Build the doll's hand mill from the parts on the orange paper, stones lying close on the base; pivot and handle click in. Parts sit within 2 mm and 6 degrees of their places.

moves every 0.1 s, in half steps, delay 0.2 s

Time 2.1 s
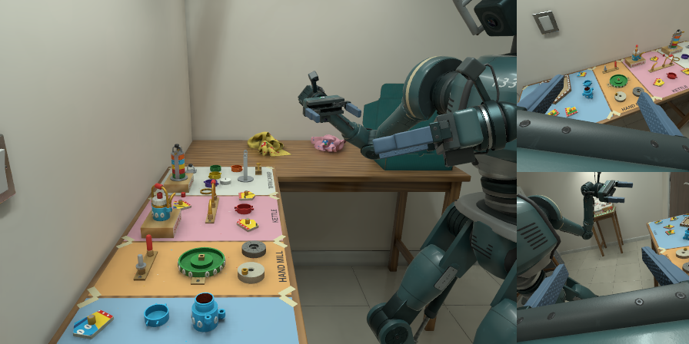C519 R556548506524511404403509476110e603585573 L547538391408530526536532588110e635584357

hold
B503498500
B512493500
B524486500
B535479500
B543473500
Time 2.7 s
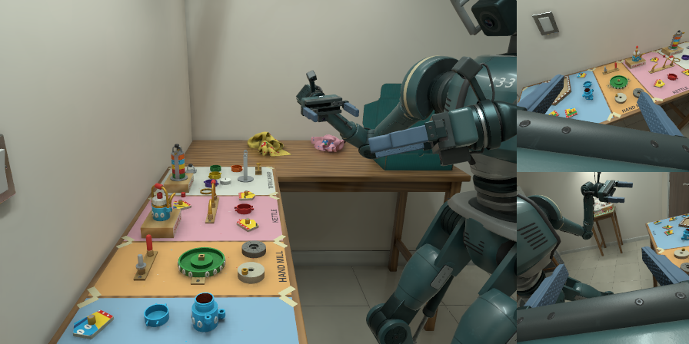C519 R553548507524511404403509476110e601585573 L544538391408530526535532588110e632584357

B548470501
B552468501
B553467501
B551469500
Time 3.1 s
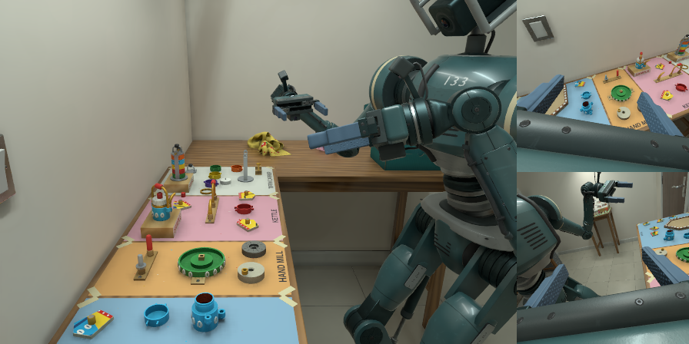C519 R531548513525511404403509476110e581585579 L522538398408530526535532588110e613584363

B545472500
B537477500
B527483500
B516490500
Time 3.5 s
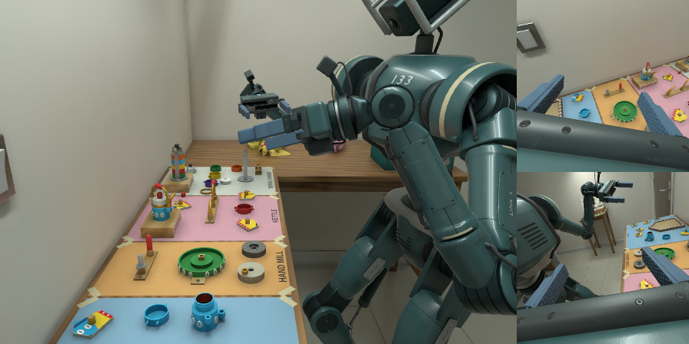C519 R507548520525511404403509476110e556585586 L498539405408530526535532588110e588584370

hold
hold
B500500500
L499502502
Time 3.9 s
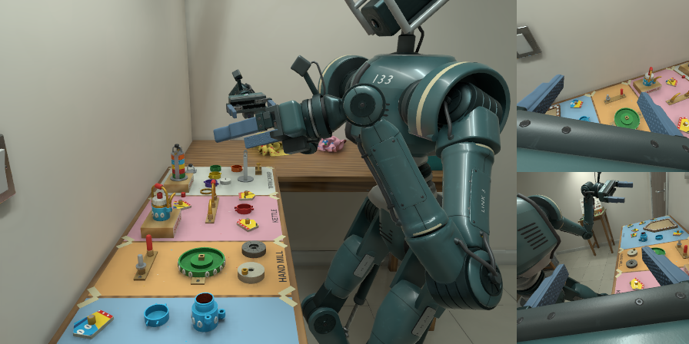C519 R500548522525511404403509476110e547585589 L491539407408530526535532588110e579584373

L494506509503500497500
L493510519506502493500
L492516531509504488500e484492498
L488524544513504483500e480488497
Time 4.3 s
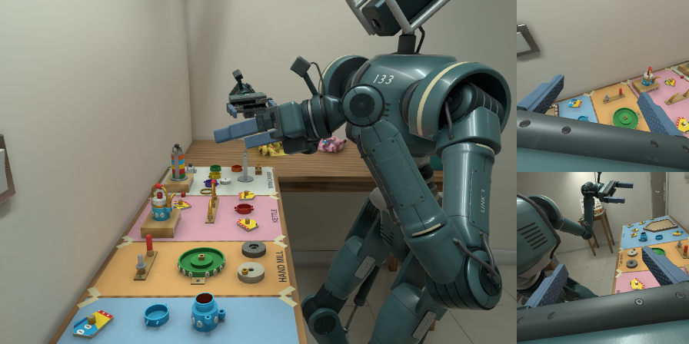C519 R500548522525511404403509476110e547585588 L491539408409531527536530588110e578584373

L488530553516504479500e475488500
L489538563517504476500e469488500
L490544570516502471500e465484501
L493548573515500467500e460482502
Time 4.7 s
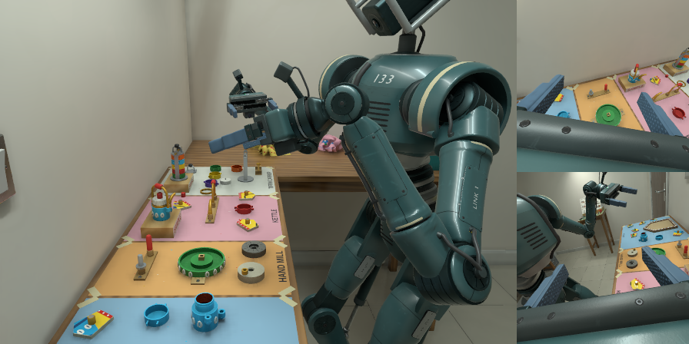C519 R500548522525511404403509476110e547584588 L488545418415540533542516589110e574582373

L499556574514500464500e460478502
L503564573512496462500e460474502
L509566569508492463500e460470502
L513570559504488462500e460468502
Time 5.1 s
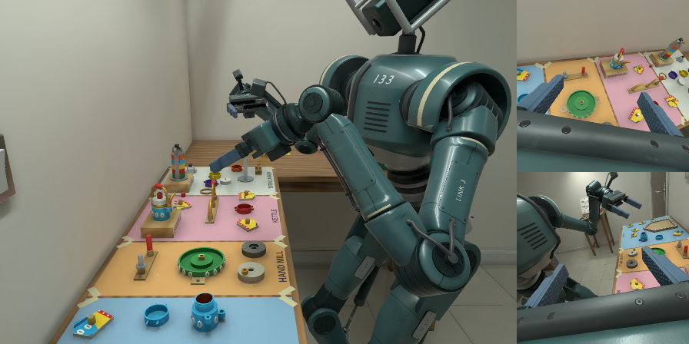C519 R500548522525511404403509476110e547585589 L487556434427556538543495590110e565578374

L518574550500484463500e460468504
L519574538495480465500e460466504
L522574527492478469500e464464505
L523570514489476470500e468464504
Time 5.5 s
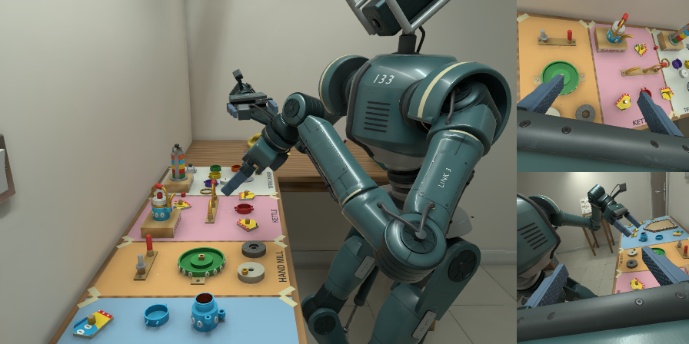C519 R500548522525511404403509476110e547585589 L490572446441574532530483594110e557572374

L522564504486476476500e470466504
L520560495485476479500e472466503
L516552488485476486500e479472503
L515544483487478488500e483474502
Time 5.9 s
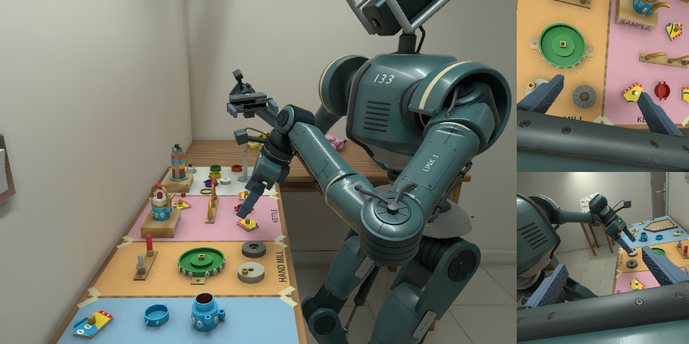C519 R500548522525511404403509476110e547584588 L495587449453587515510488599110e549564375

L513534483488482491500e485478500
L510526484491486496500e489484501
L506518487492490498500e494488500
L502508492496494499500e496492501
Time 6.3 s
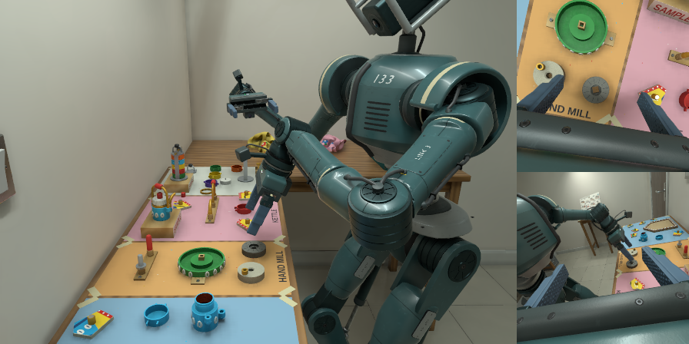C519 R500548522525511404403509476110e547585588 L498595446459591500494497600110e545559376

hold
hold
L500500500
hold
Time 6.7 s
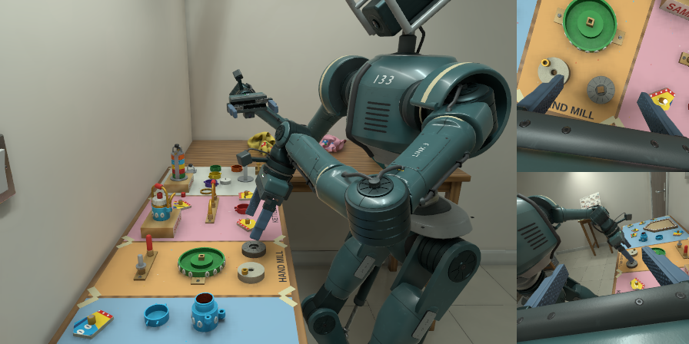C519 R500548522525511404403509476110e547585589 L498597444460591496490500600110e544557376

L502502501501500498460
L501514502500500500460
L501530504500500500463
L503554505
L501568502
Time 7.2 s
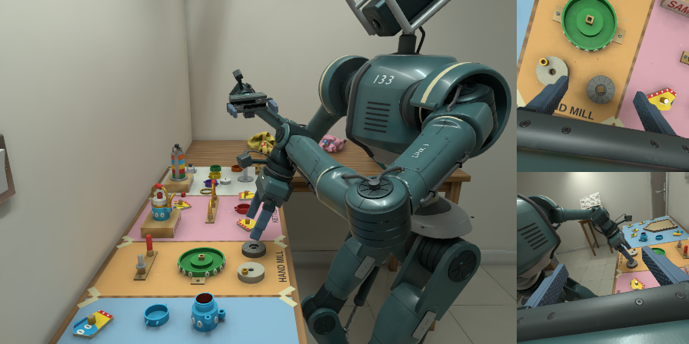C519 R500548522525511404403509476110e547585589 L498599445460592496490500600092e545558376

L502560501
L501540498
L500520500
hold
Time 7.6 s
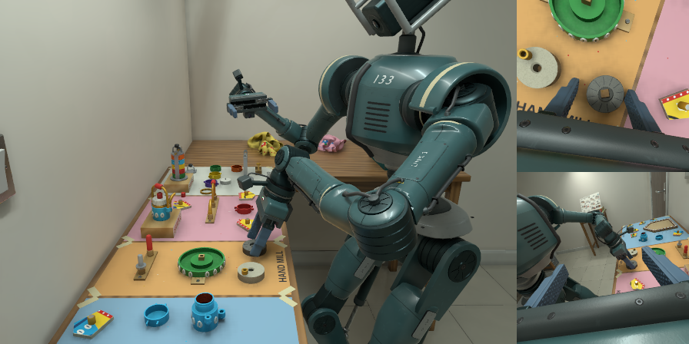C519 R500548522525511404403509476110e547585589 L499611445460592496490500599069e547563377

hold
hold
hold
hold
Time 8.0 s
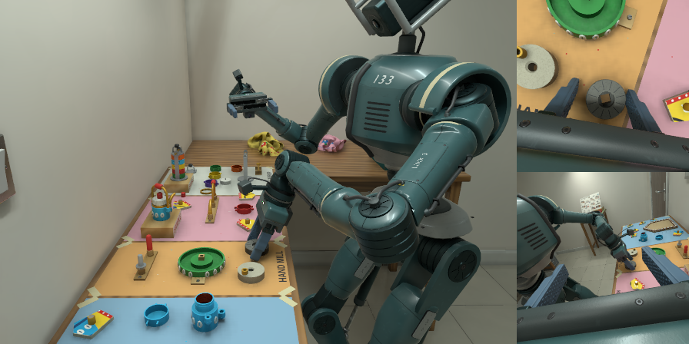C519 R500548522525511404403509476110e547585589 L499613445460592497490499600069e548565377

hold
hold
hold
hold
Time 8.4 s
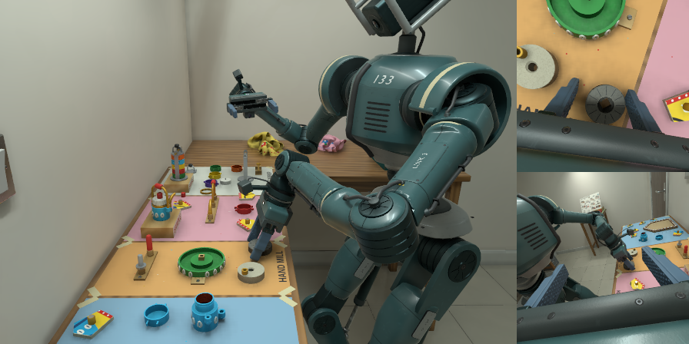C519 R500548522525511404403509476110e547585589 L499613445460592497490499600069e548565377

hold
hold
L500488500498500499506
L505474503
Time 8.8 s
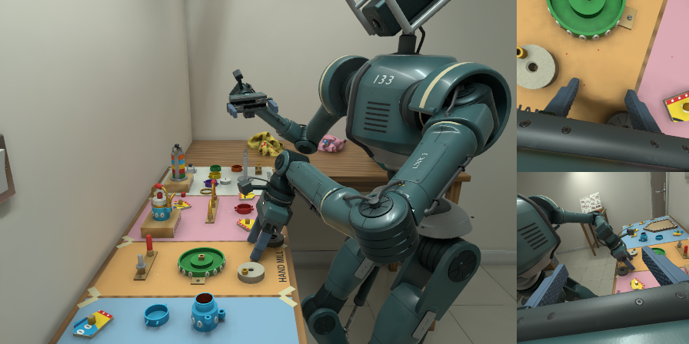C519 R500548522525511404403509476110e547585589 L499613445460592496490500600069e548565377

L521466522
L538470543
L546496552
L547524550500500500500
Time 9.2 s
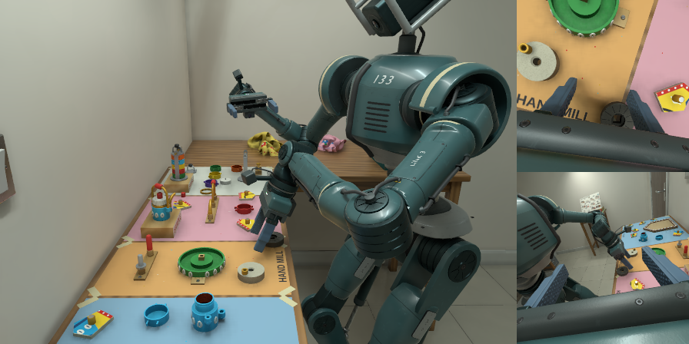C519 R500548522525511404403509476110e547585589 L502608448460592496490500600075e546563378

L533534533
L513528514
L503516503
L500506500
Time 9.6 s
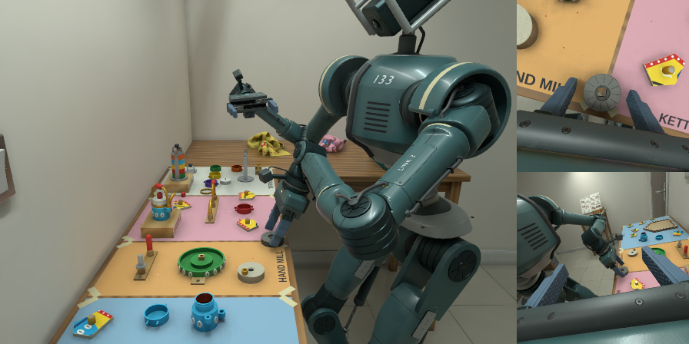C519 R500548522525511404403509476110e547585589 L510612457460592496490500600075e543568385

hold
hold
L500500500500500500460
L500498500500500500460
L500498500500500500460
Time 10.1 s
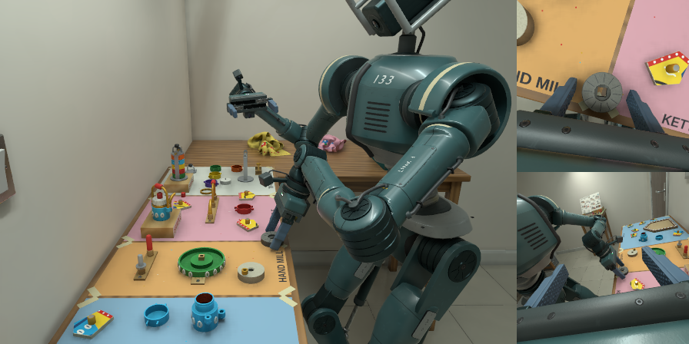C519 R500548522525511404403509476110e547585589 L510613457460592496490500600075e544569385

L500500500500500500460
L500500500500500500460
L500500500500500500490
L500498500500500500490
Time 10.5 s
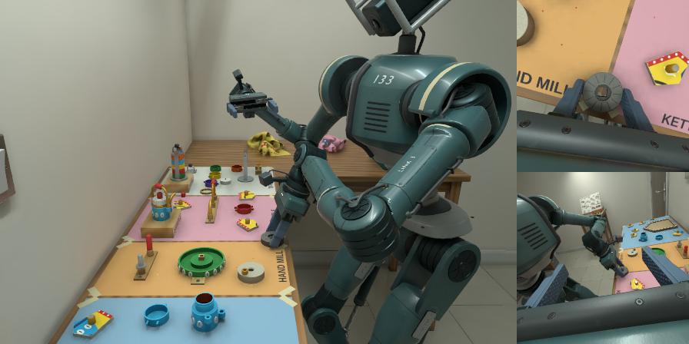C519 R500548522525511404403509476110e547585589 L510613457460592496490500600055e544569385

L500490500500500500490
L496476499
L484460490500502500500e490472489
L466450479500504500500
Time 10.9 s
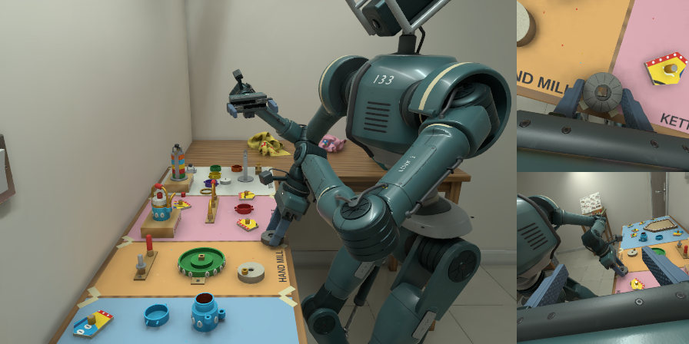C519 R500548522525511404403509476110e547585589 L510612457460592496490500600055e544569385

L444464462500508500500
L425484449500510500500
L414496442502510501500
L414498442502510501500
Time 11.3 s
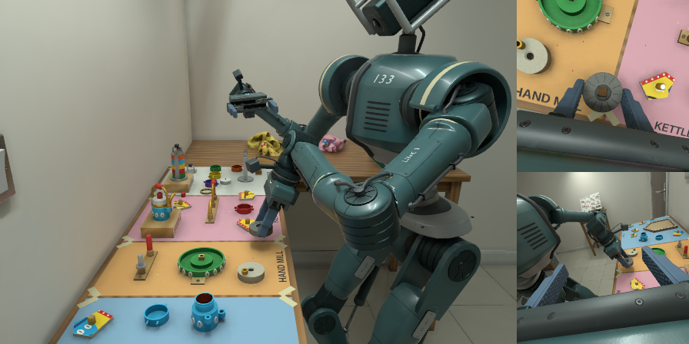C519 R500548522525511404403509476110e547585588 L501604451460592497495501600055e543562381

L416500441500510500500
L416500441499510502500
L425504447499510502500
L438508459499508502500
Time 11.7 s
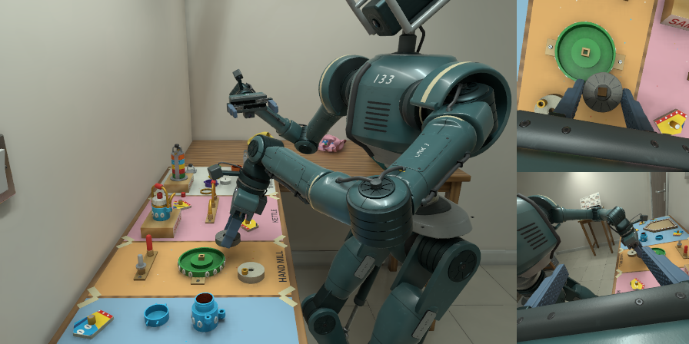C519 R500548522525511404403509476110e547585588 L482603438461592501502500600055e545557376

L463512476
L484512490500502500500
hold
hold
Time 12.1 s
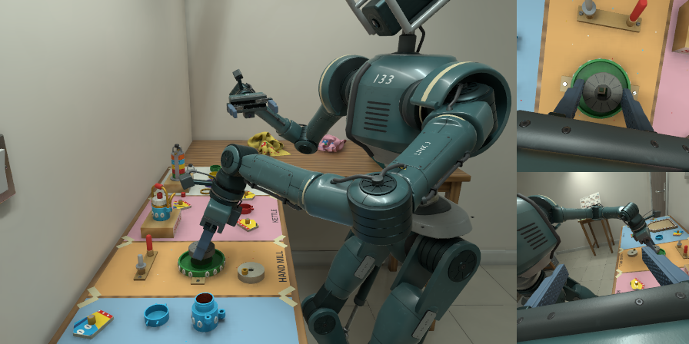C519 R500548522525511404403509476110e547585588 L471605431460592503507500600055e545556375

L502502501
hold
hold
hold
L500506500500502500500
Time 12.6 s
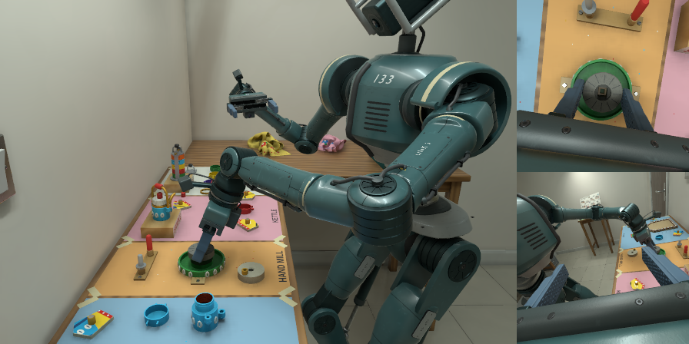C519 R500548522525511404403509476110e547585589 L471606431460592503507500600055e545556375

L499512502500504500500
L499516502
L499514502
L500508500
hold
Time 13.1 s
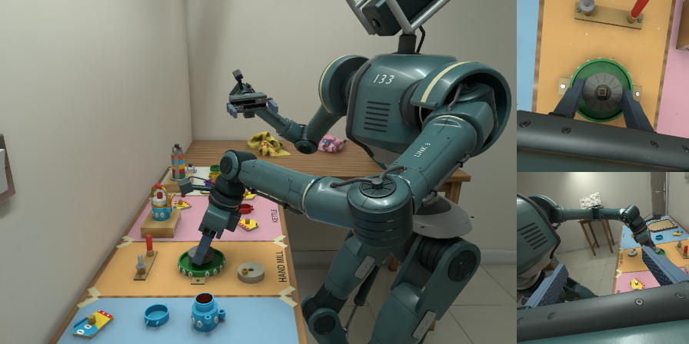C519 R500548522525511404403509476110e547585589 L471608431460592504509500600055e545557375

hold
L500502500500500500512
hold
hold
hold
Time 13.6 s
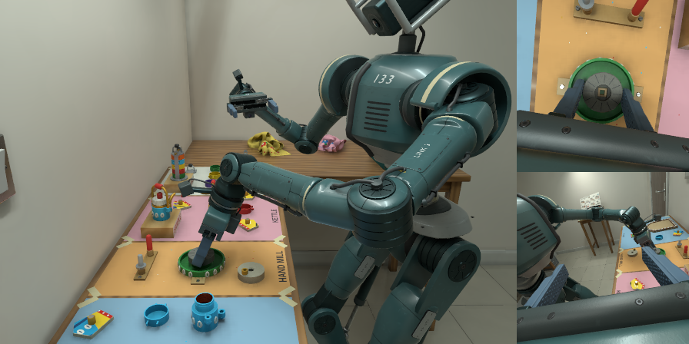C519 R500548522525511404403509476110e547585589 L471609431460592504509500600057e545558375

L500492500
L500480500
L487468494
L464462488499496502500
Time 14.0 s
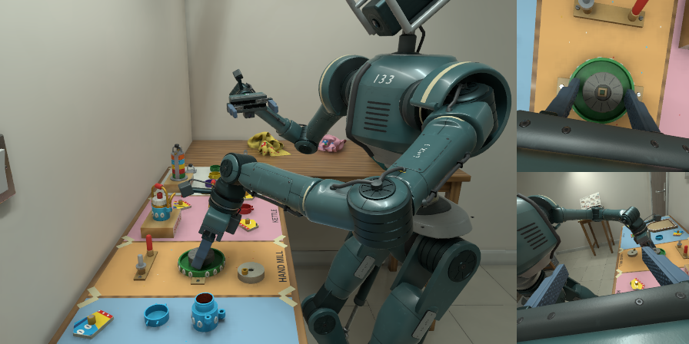C519 R500548522525511404403509476110e547585588 L471609431460592504509500600067e545558375

L435468481499492504465
L410482472500490506500
L399500467500490506500
L401514468498488506500
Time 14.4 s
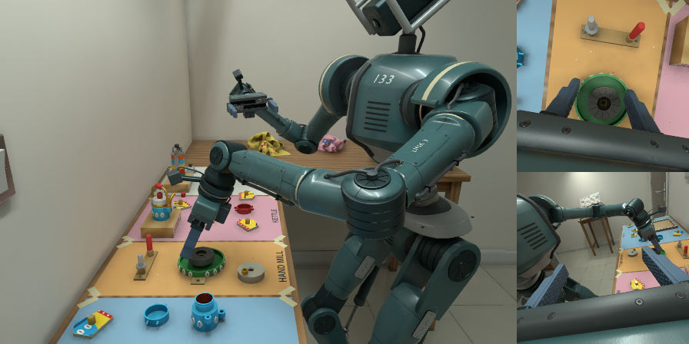C519 R500548522525511404403509476110e547585588 L463602429459591502506500600063e542554378

L420520475498490506500
L452524485
L479520492
hold
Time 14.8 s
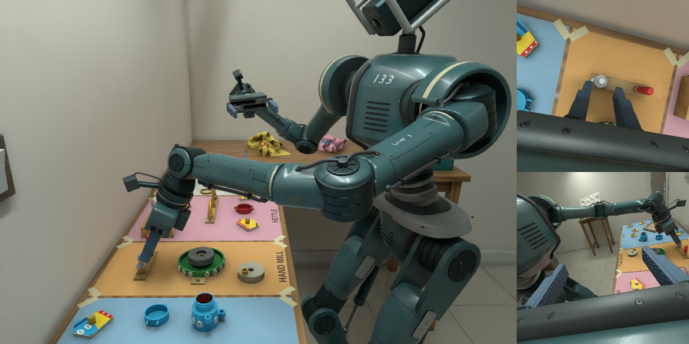C519 R500548522525511404403509476110e547585589 L443604423456590499498500600032e534553388

hold
hold
hold
L499502502500498500486
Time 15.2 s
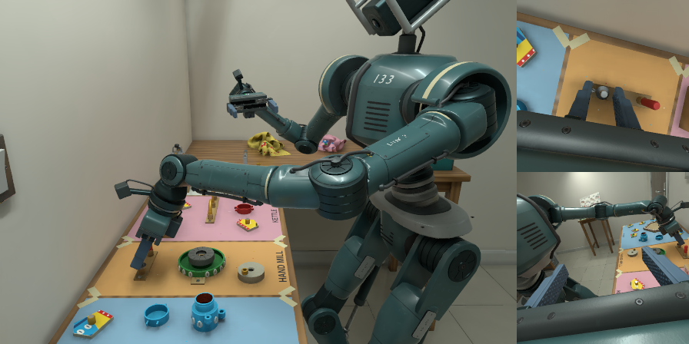C519 R500548522525511404403509476110e547585589 L440606422455589499498500600032e533554390

L501502504500498500468
hold
hold
hold
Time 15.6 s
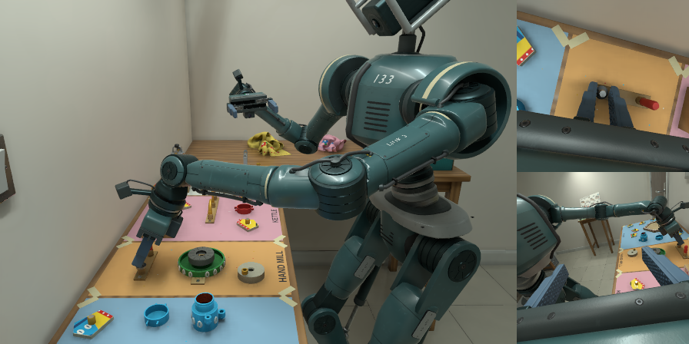C519 R500548522525511404403509476110e547585589 L440607423455589499497500600014e533554391

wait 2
L500498500
L500490500
L500480500
L506468502
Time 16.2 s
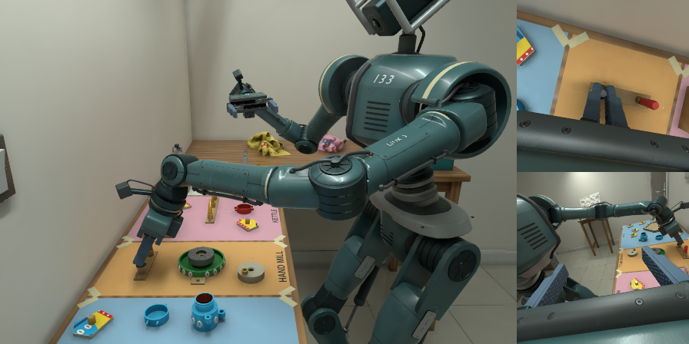C519 R500548522525511404403509476110e547585588 L440607422455589498497500600008e533554390

L517460505500502500500
L546470514500504500500
L572486523502504501500e532498450
L592498528501506498500
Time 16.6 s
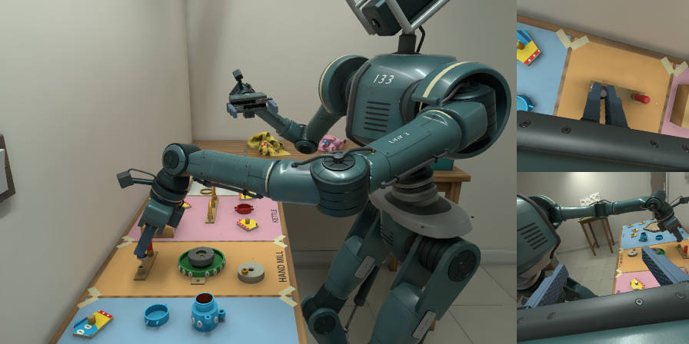C519 R500548522525511404403509476110e547585588 L442600423455589499498501600008e533552388

L596502530501506498500
L586508527501506498500
L572512523
L544516514501502498500
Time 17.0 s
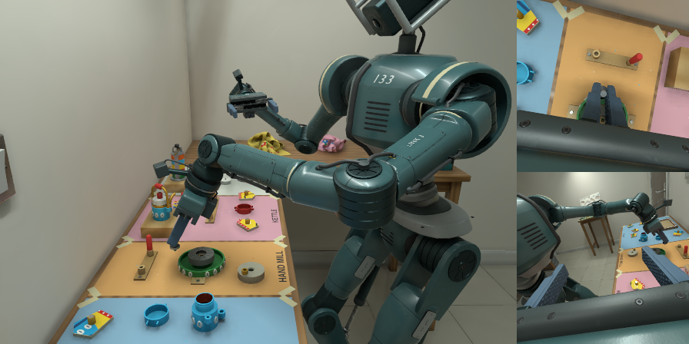C519 R500548522525511404403509476110e547585588 L460598428454589500502500600008e541552378

L519516507
L503508503500502500500
hold
L500500500
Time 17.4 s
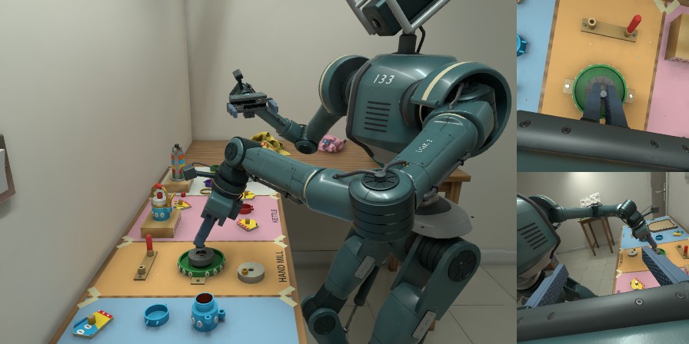C519 R500548522525511404403509476110e547585588 L470601431455589501504500600008e545554374

hold
L500502500
L500506500
L501512498
L500516500
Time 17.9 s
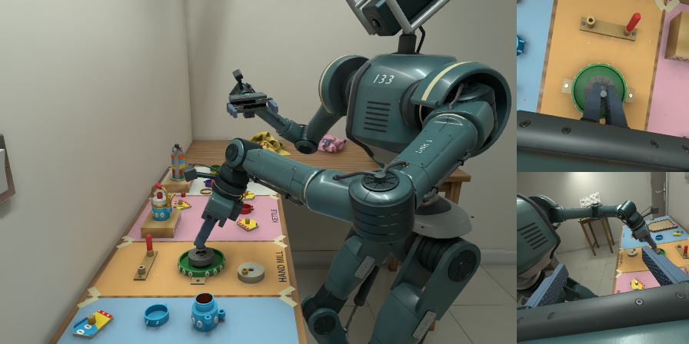C519 R500548522525511404403509476110e547585589 L470601431455589502504500600008e545555374

L500520500
L499522502
L498522499
L498526499
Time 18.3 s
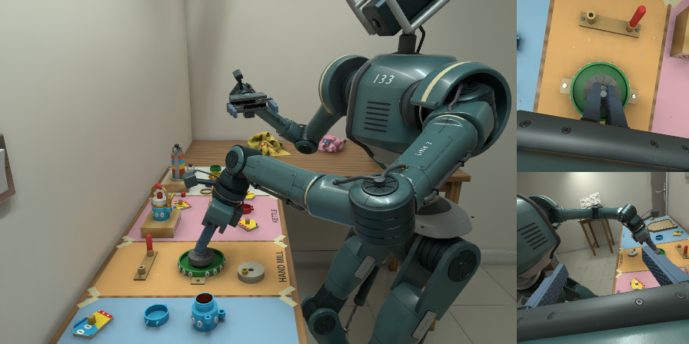C519 R500548522525511404403509476110e547585589 L470605431455589502504500600008e545556374

L496528499
L496528501
hold
hold
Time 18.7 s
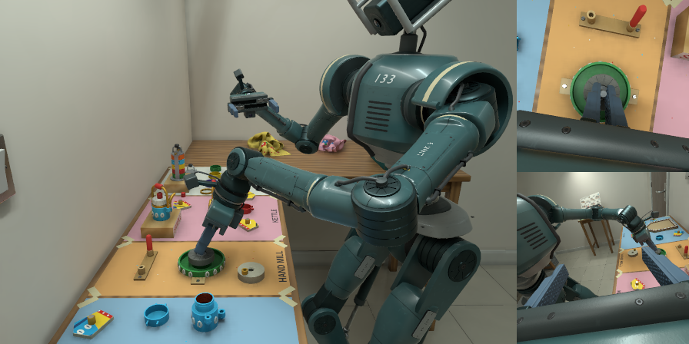C519 R501548522525511404403509476110e547584588 L470605431454589502504500600008e546557374

L498520501
L498512499
L500504500
L500498500
L499496502
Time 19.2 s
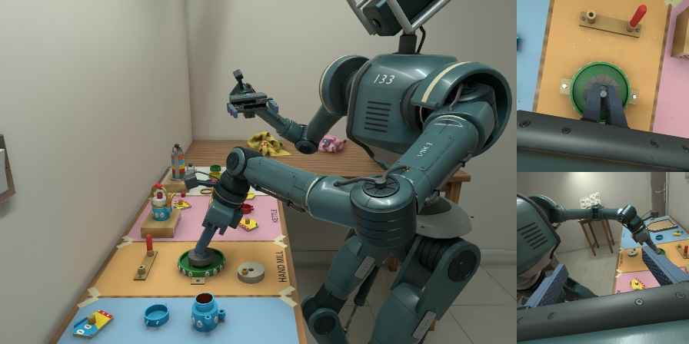C519 R500548522525511404403509476110e547585588 L470605431454589502504500600008e546557374

hold
hold
L500496500500500500516
hold
hold
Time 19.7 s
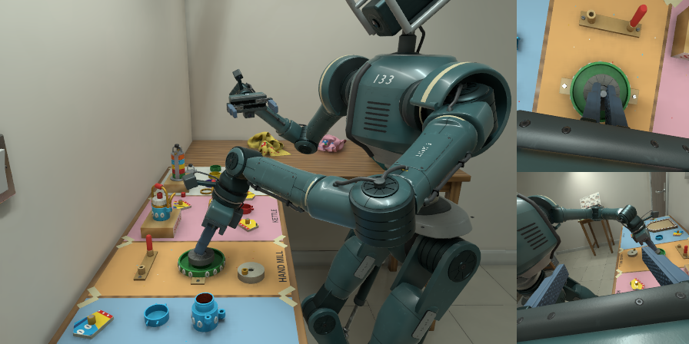C519 R500548522525511404403509476110e547585589 L470605431455589502504500600008e546557374

L502500501
hold
hold
L500496500500500500540
L502484501500500500540
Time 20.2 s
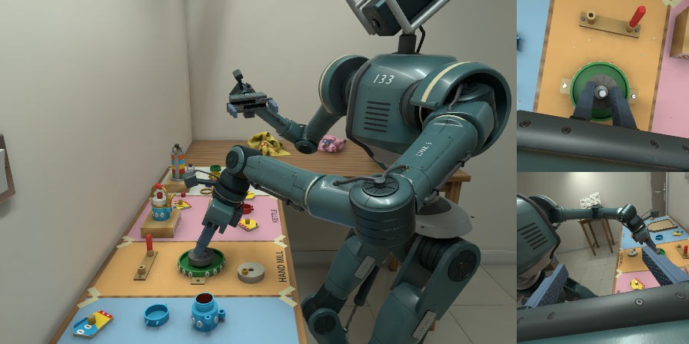C519 R500548522525511404403509476110e547585589 L470605431455589502504500600024e546556374

L516472494501498498540
L539466486501496496536
L566474476501494496500
L589488468500492494500
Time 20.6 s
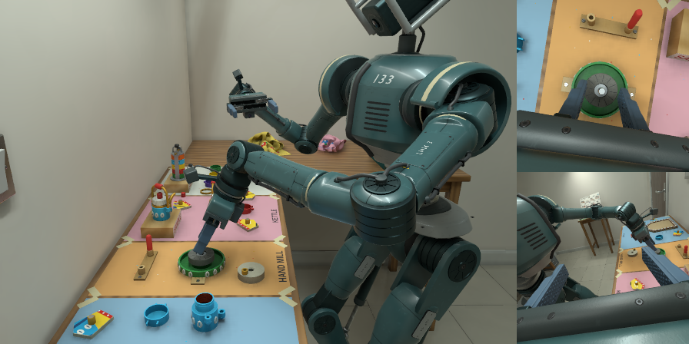C519 R500548522525511404403509476110e547585589 L472601431455589502503500600051e546555373

L596510467500492494500
L586530471500492494500e558502462
L563540480
L530534489501498498500
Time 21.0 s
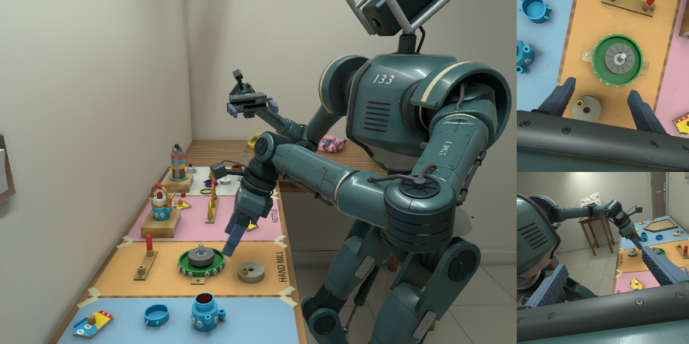C519 R500548522525511404403509476110e547585588 L489598425458591499498500600078e556554364

L511524497
hold
hold
hold
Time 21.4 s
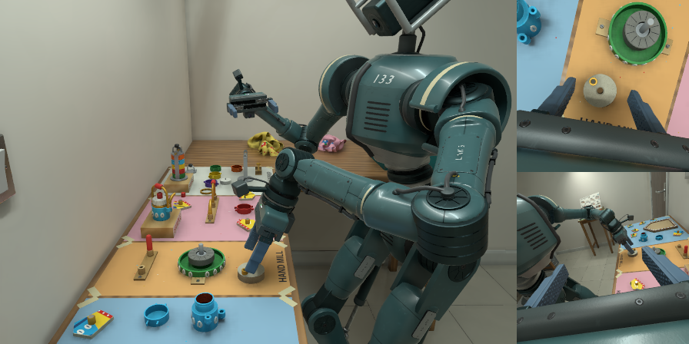C519 R500548522525511404403509476110e547585588 L497605422459591499496500600078e563555361

L498516499501500498491
L499530498
L499536498
L500532500
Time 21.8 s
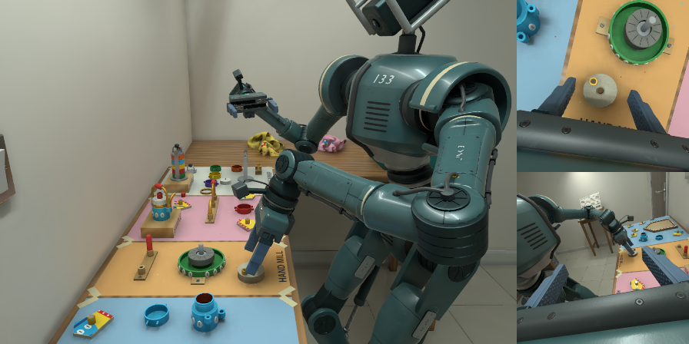C519 R500548522525511404403509476110e547585589 L497607422460592499496500600074e563556361

L500520500
hold
hold
hold
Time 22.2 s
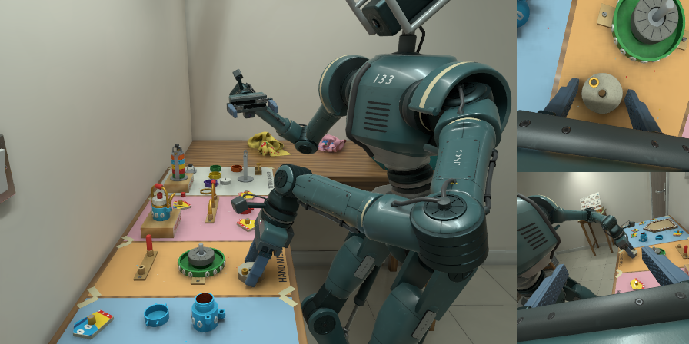C519 R500548522525511404403509476110e547585589 L497613422461592499496500600069e564558362

L500500500500500500460
L500500500500500500460
L500500500500500500460
L500500500500500500460
L500500500500500500490
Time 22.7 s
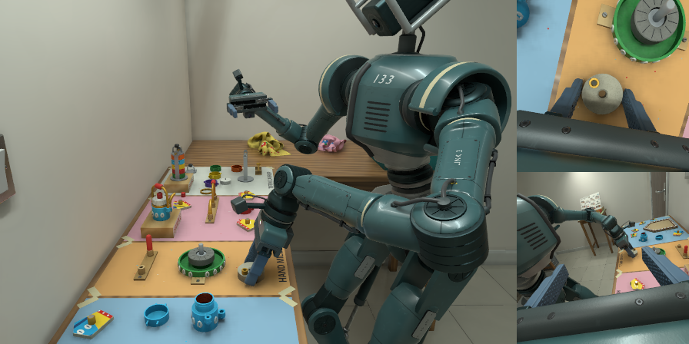C519 R500548522525511404403509476110e547585589 L497613421460592499496500600056e564558362

L500500500500500500490
L500494500500500500490
L500482500
L500460500
L498436501
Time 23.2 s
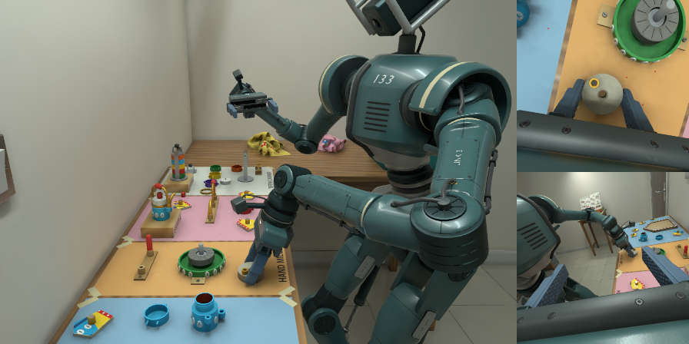C519 R500548522525511404403509476110e547585589 L497613421460592499496500600055e564558362

L481428507
L457440515500504500500
L432462523500506500500e442480530
L411482530499508502500
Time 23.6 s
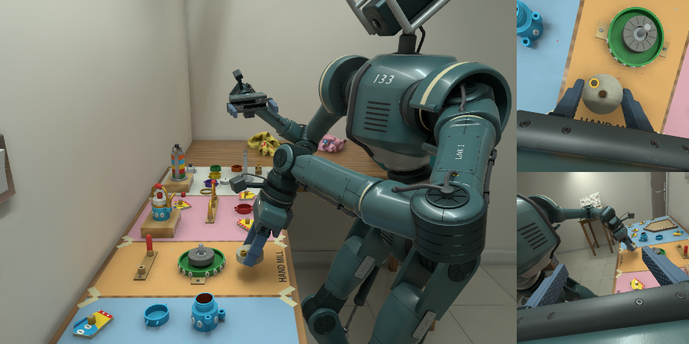C519 R500548522525511404403509476110e547585588 L495601422460592499496500600055e561554362

L409498532499508502500
L418506530499508502500
L441510521
L470514511
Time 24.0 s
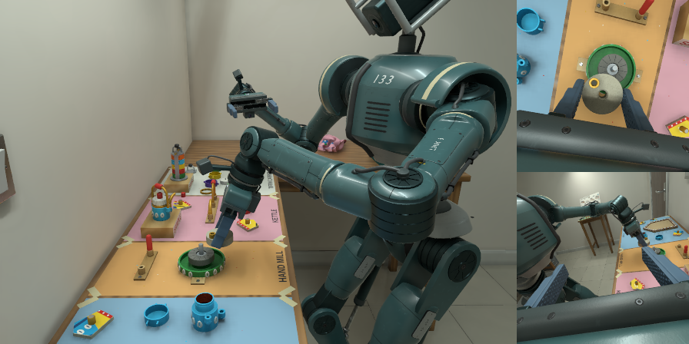C519 R500548522525511404403509476110e547585589 L478596428460592501502500600055e548552370

L489512503
L498506499500500500500
hold
hold
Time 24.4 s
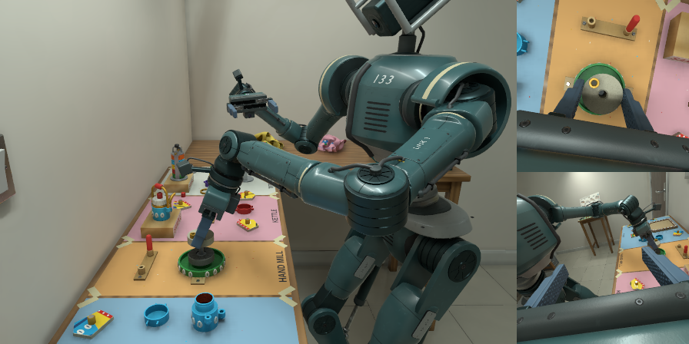C519 R500548522525511404403509476110e547585589 L470599431460592501503500600055e543553375

L502506501
L502514501
L501524498
L501528498
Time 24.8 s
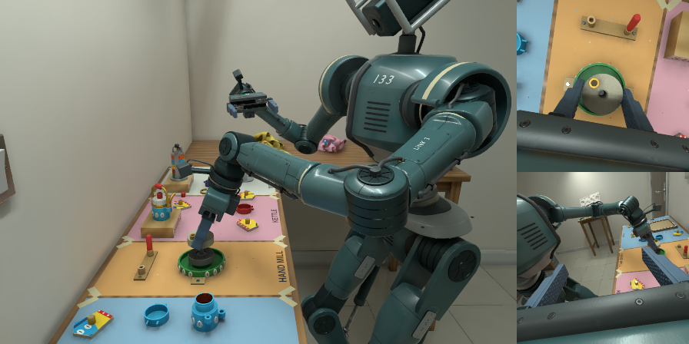C519 R500548522525511404403509476110e547585589 L470600431460592502504500600055e543553375

L500526500
L500518500
L500510500
hold
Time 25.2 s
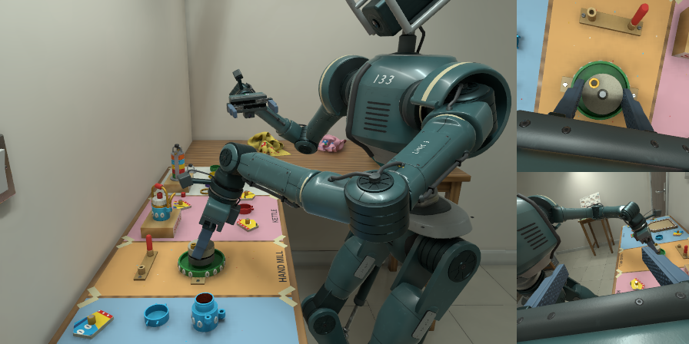C519 R500548522525511404403509476110e547585589 L470605431460592502504500600055e544555376

hold
L500502500500500500512
hold
hold
hold
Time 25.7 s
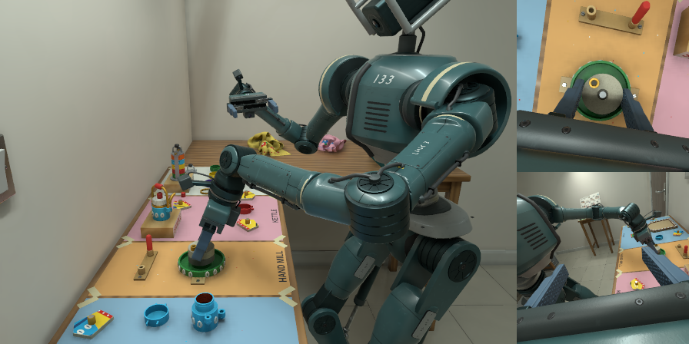C519 R500548522525511404403509476110e547585589 L470605431460592502504500600055e544556376

L500492500
L500480500
L489466503
L473456509499502502500
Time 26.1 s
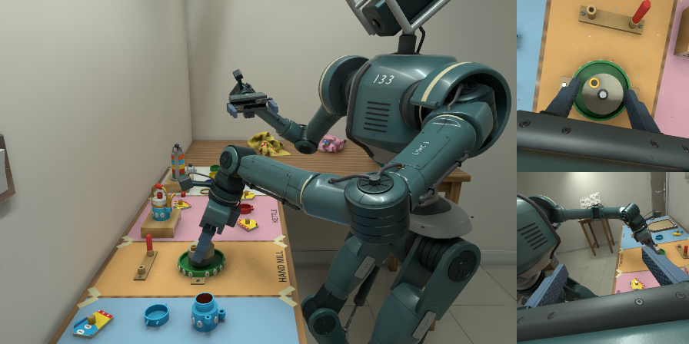C519 R500548522525511404403509476110e547585589 L470605431460592502504500600067e544556376

L446460515499504502467
L420478522501504504500
L404496528500504506500
L400508527498504506500
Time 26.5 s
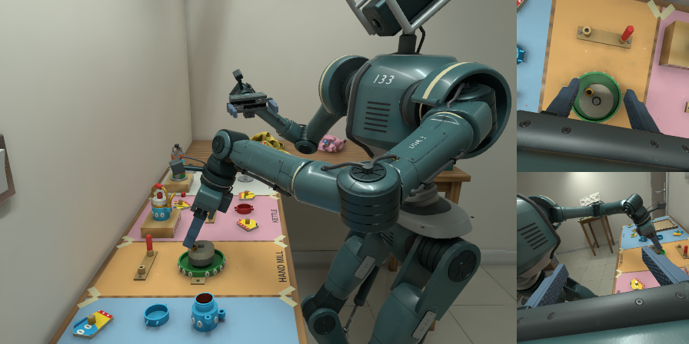C519 R500548522525511404403509476110e547585589 L466598433459591502505500600066e540552379

L415524523498504506500
L442544516500504506500
L469552508
L489540501
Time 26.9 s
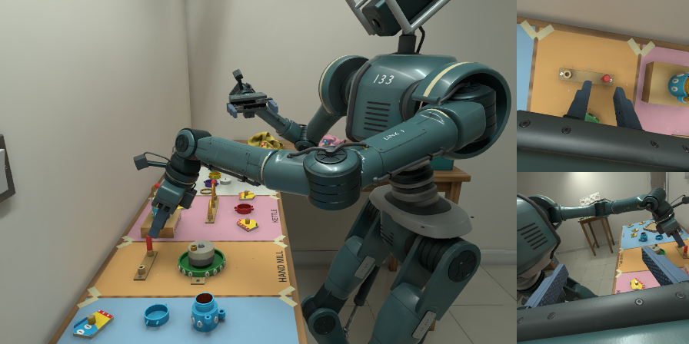C519 R500548522525511404403509476110e547585589 L444599439456590503508500600034e530551394

L498524499
L500510500
hold
hold
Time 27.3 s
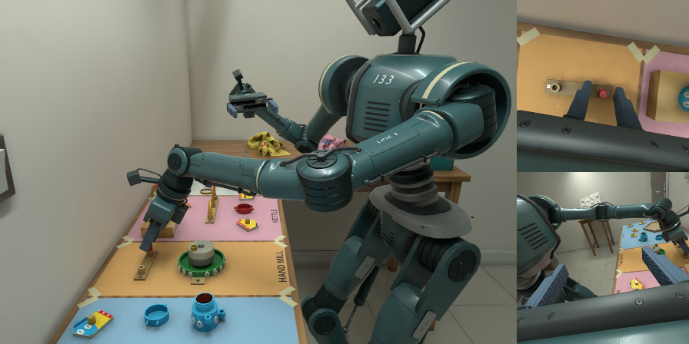C519 R500548522525511404403509476110e547585589 L440607440455589504509500600034e529554398

hold
L500500500500500500466
hold
hold
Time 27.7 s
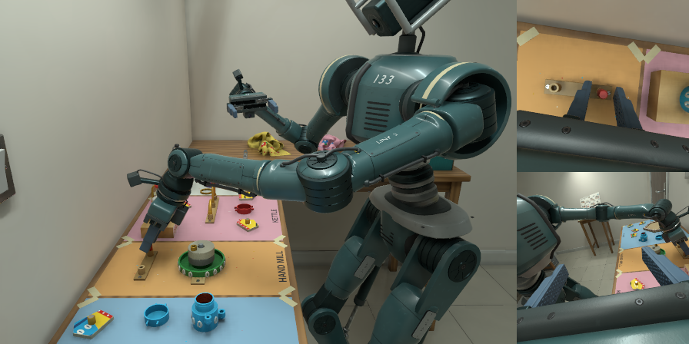C519 R500548522525511404403509476110e547585589 L440607440455589504509500600033e529555398

hold
hold
hold
L500494500
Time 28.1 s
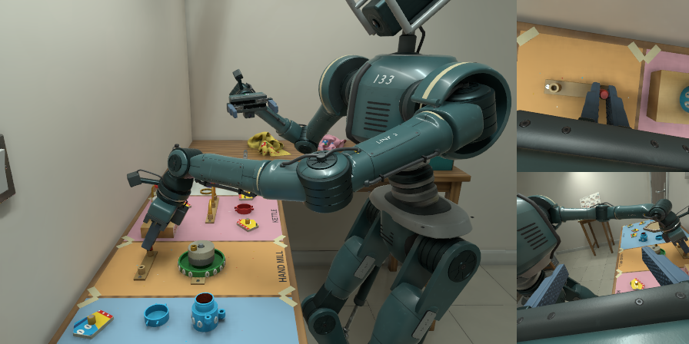C519 R500548522525511404403509476110e547585589 L440607440455589504509500600011e529555398

L500482500
L500464500
L500444500
L512438495
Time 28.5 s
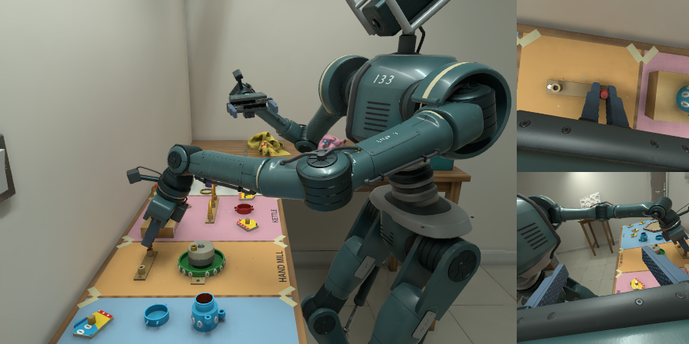C519 R500548522525511404403509476110e547585589 L440605440455589504509500600011e529554398

L529448485500498500500
L557470474500494500500
L583488462500492500500
L596502457501492498500
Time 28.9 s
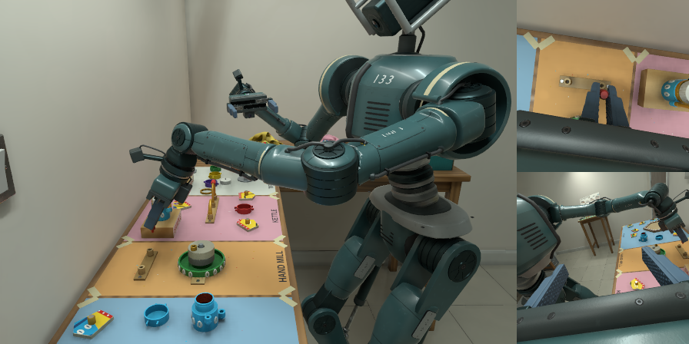C519 R500548522525511404403509476110e547585589 L445593438454589504508500600011e530549393

L594508459501492498500
L572512470
L538516483501498498500
L514516493
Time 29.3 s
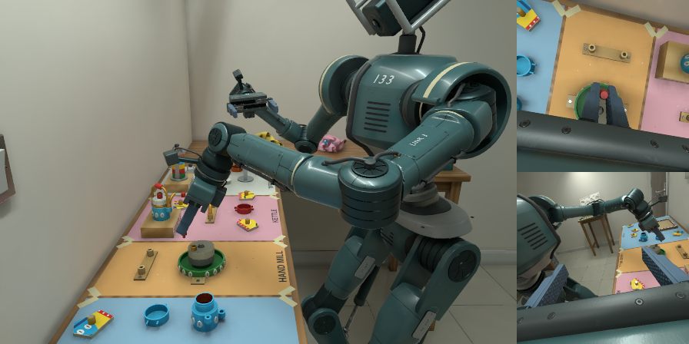C519 R500548522525511404403509476110e547585589 L462593430454589501502500600011e541551377

hold
hold
hold
L500508500
L500516500
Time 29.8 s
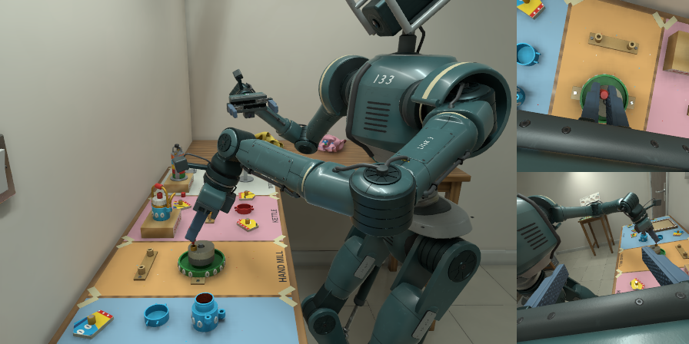C519 R500548522525511404403509476110e547585589 L467595428454589501502500600011e544552374

L500524500
L498526499
L498522499
L498530499
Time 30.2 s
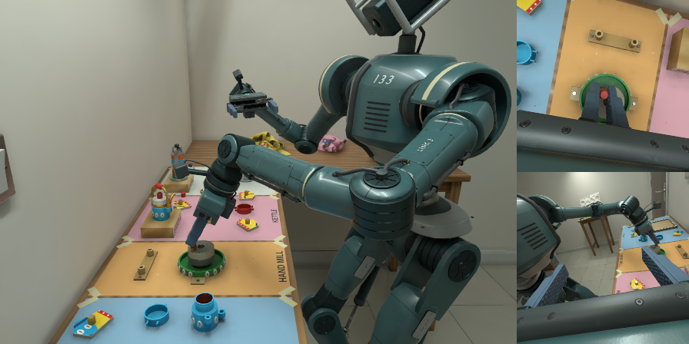C519 R500548522525511404403509476110e547585589 L466598428454589501502500600011e545553374

hold
L498530499
hold
hold
L498522499
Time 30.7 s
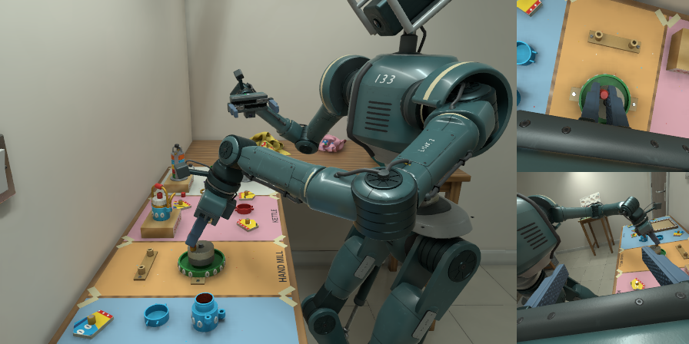C519 R501548522525511404403509476110e547585588 L467598428453588501501500600011e545554374

L500514500
L500506500
L502498501
L502496501
hold
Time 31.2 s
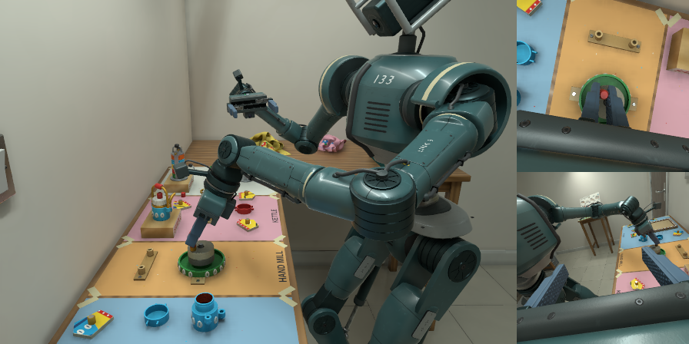C519 R500548522525511404403509476110e547585589 L467598428454589501502500600011e545554374

hold
hold
L500502500
L500504500500500500517
hold
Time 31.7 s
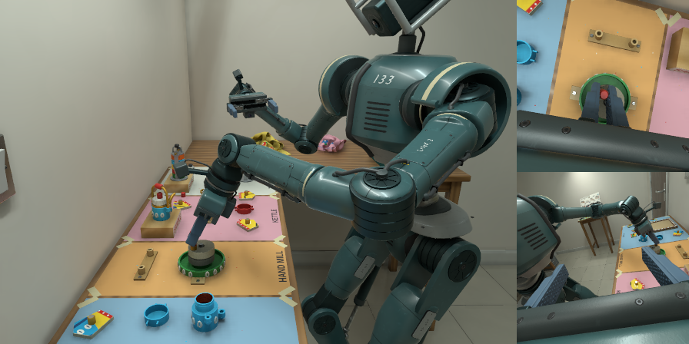C519 R500548522525511404403509476110e547585589 L467598428454589501502500600011e545553374

hold
L500500500
L500498500500500500540
L500490500500500500540
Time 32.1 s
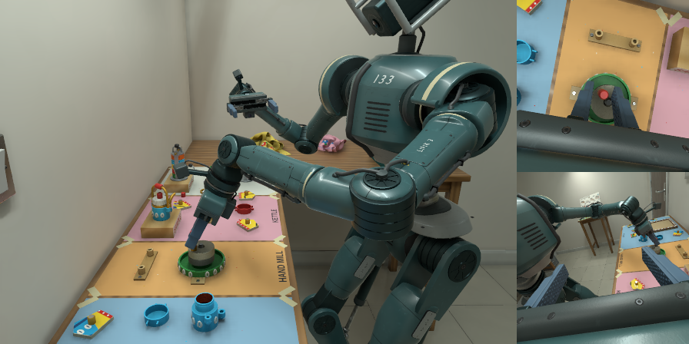C519 R500548522525511404403509476110e547585589 L467598428454589501501500600028e545554374

L500474500500500500540e497484497
L502448501500500500540e493470496
L508426500500500500540
L531420500500500500540
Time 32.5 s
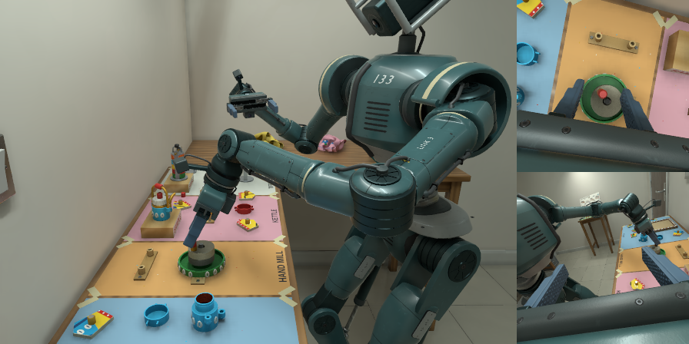C519 R500548522525511404403509476110e547585589 L467594428454589501502500600059e545552374

L556426500500498500537
L574440501
L579454500
L560468499
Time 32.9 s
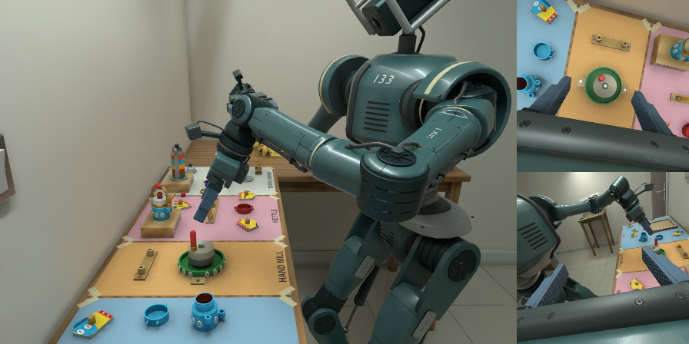C519 R500548522525511404403509476110e547585588 L475578428454589500501500600095e546545370

L535484499
L515496500
hold
L500500500
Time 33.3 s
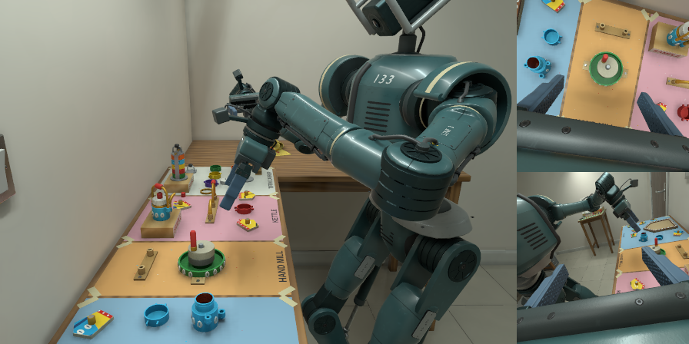C519 R500548522525511404403509476110e547585588 L486572427454589500501500600110e550542365

hold
hold
hold
hold
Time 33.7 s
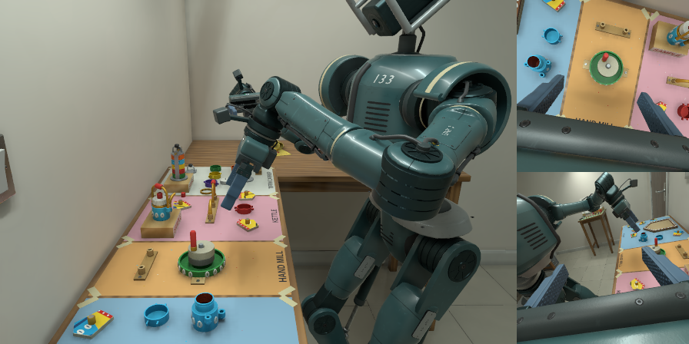C519 R500548522525511404403509476110e547585588 L487572427454589500501500600110e551542365

hold
hold
hold
hold
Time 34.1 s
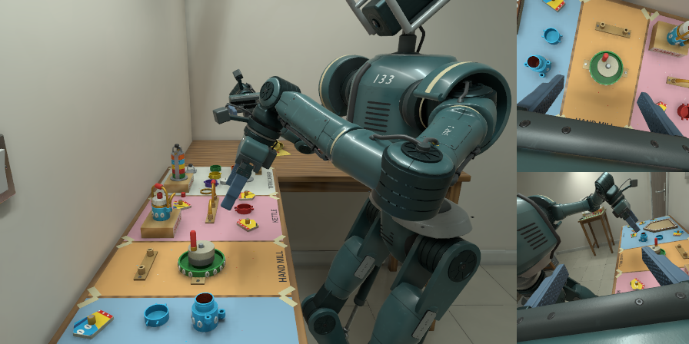C519 R500548522525511404403509476110e547585589 L487572427454589500501500600110e551542365

done
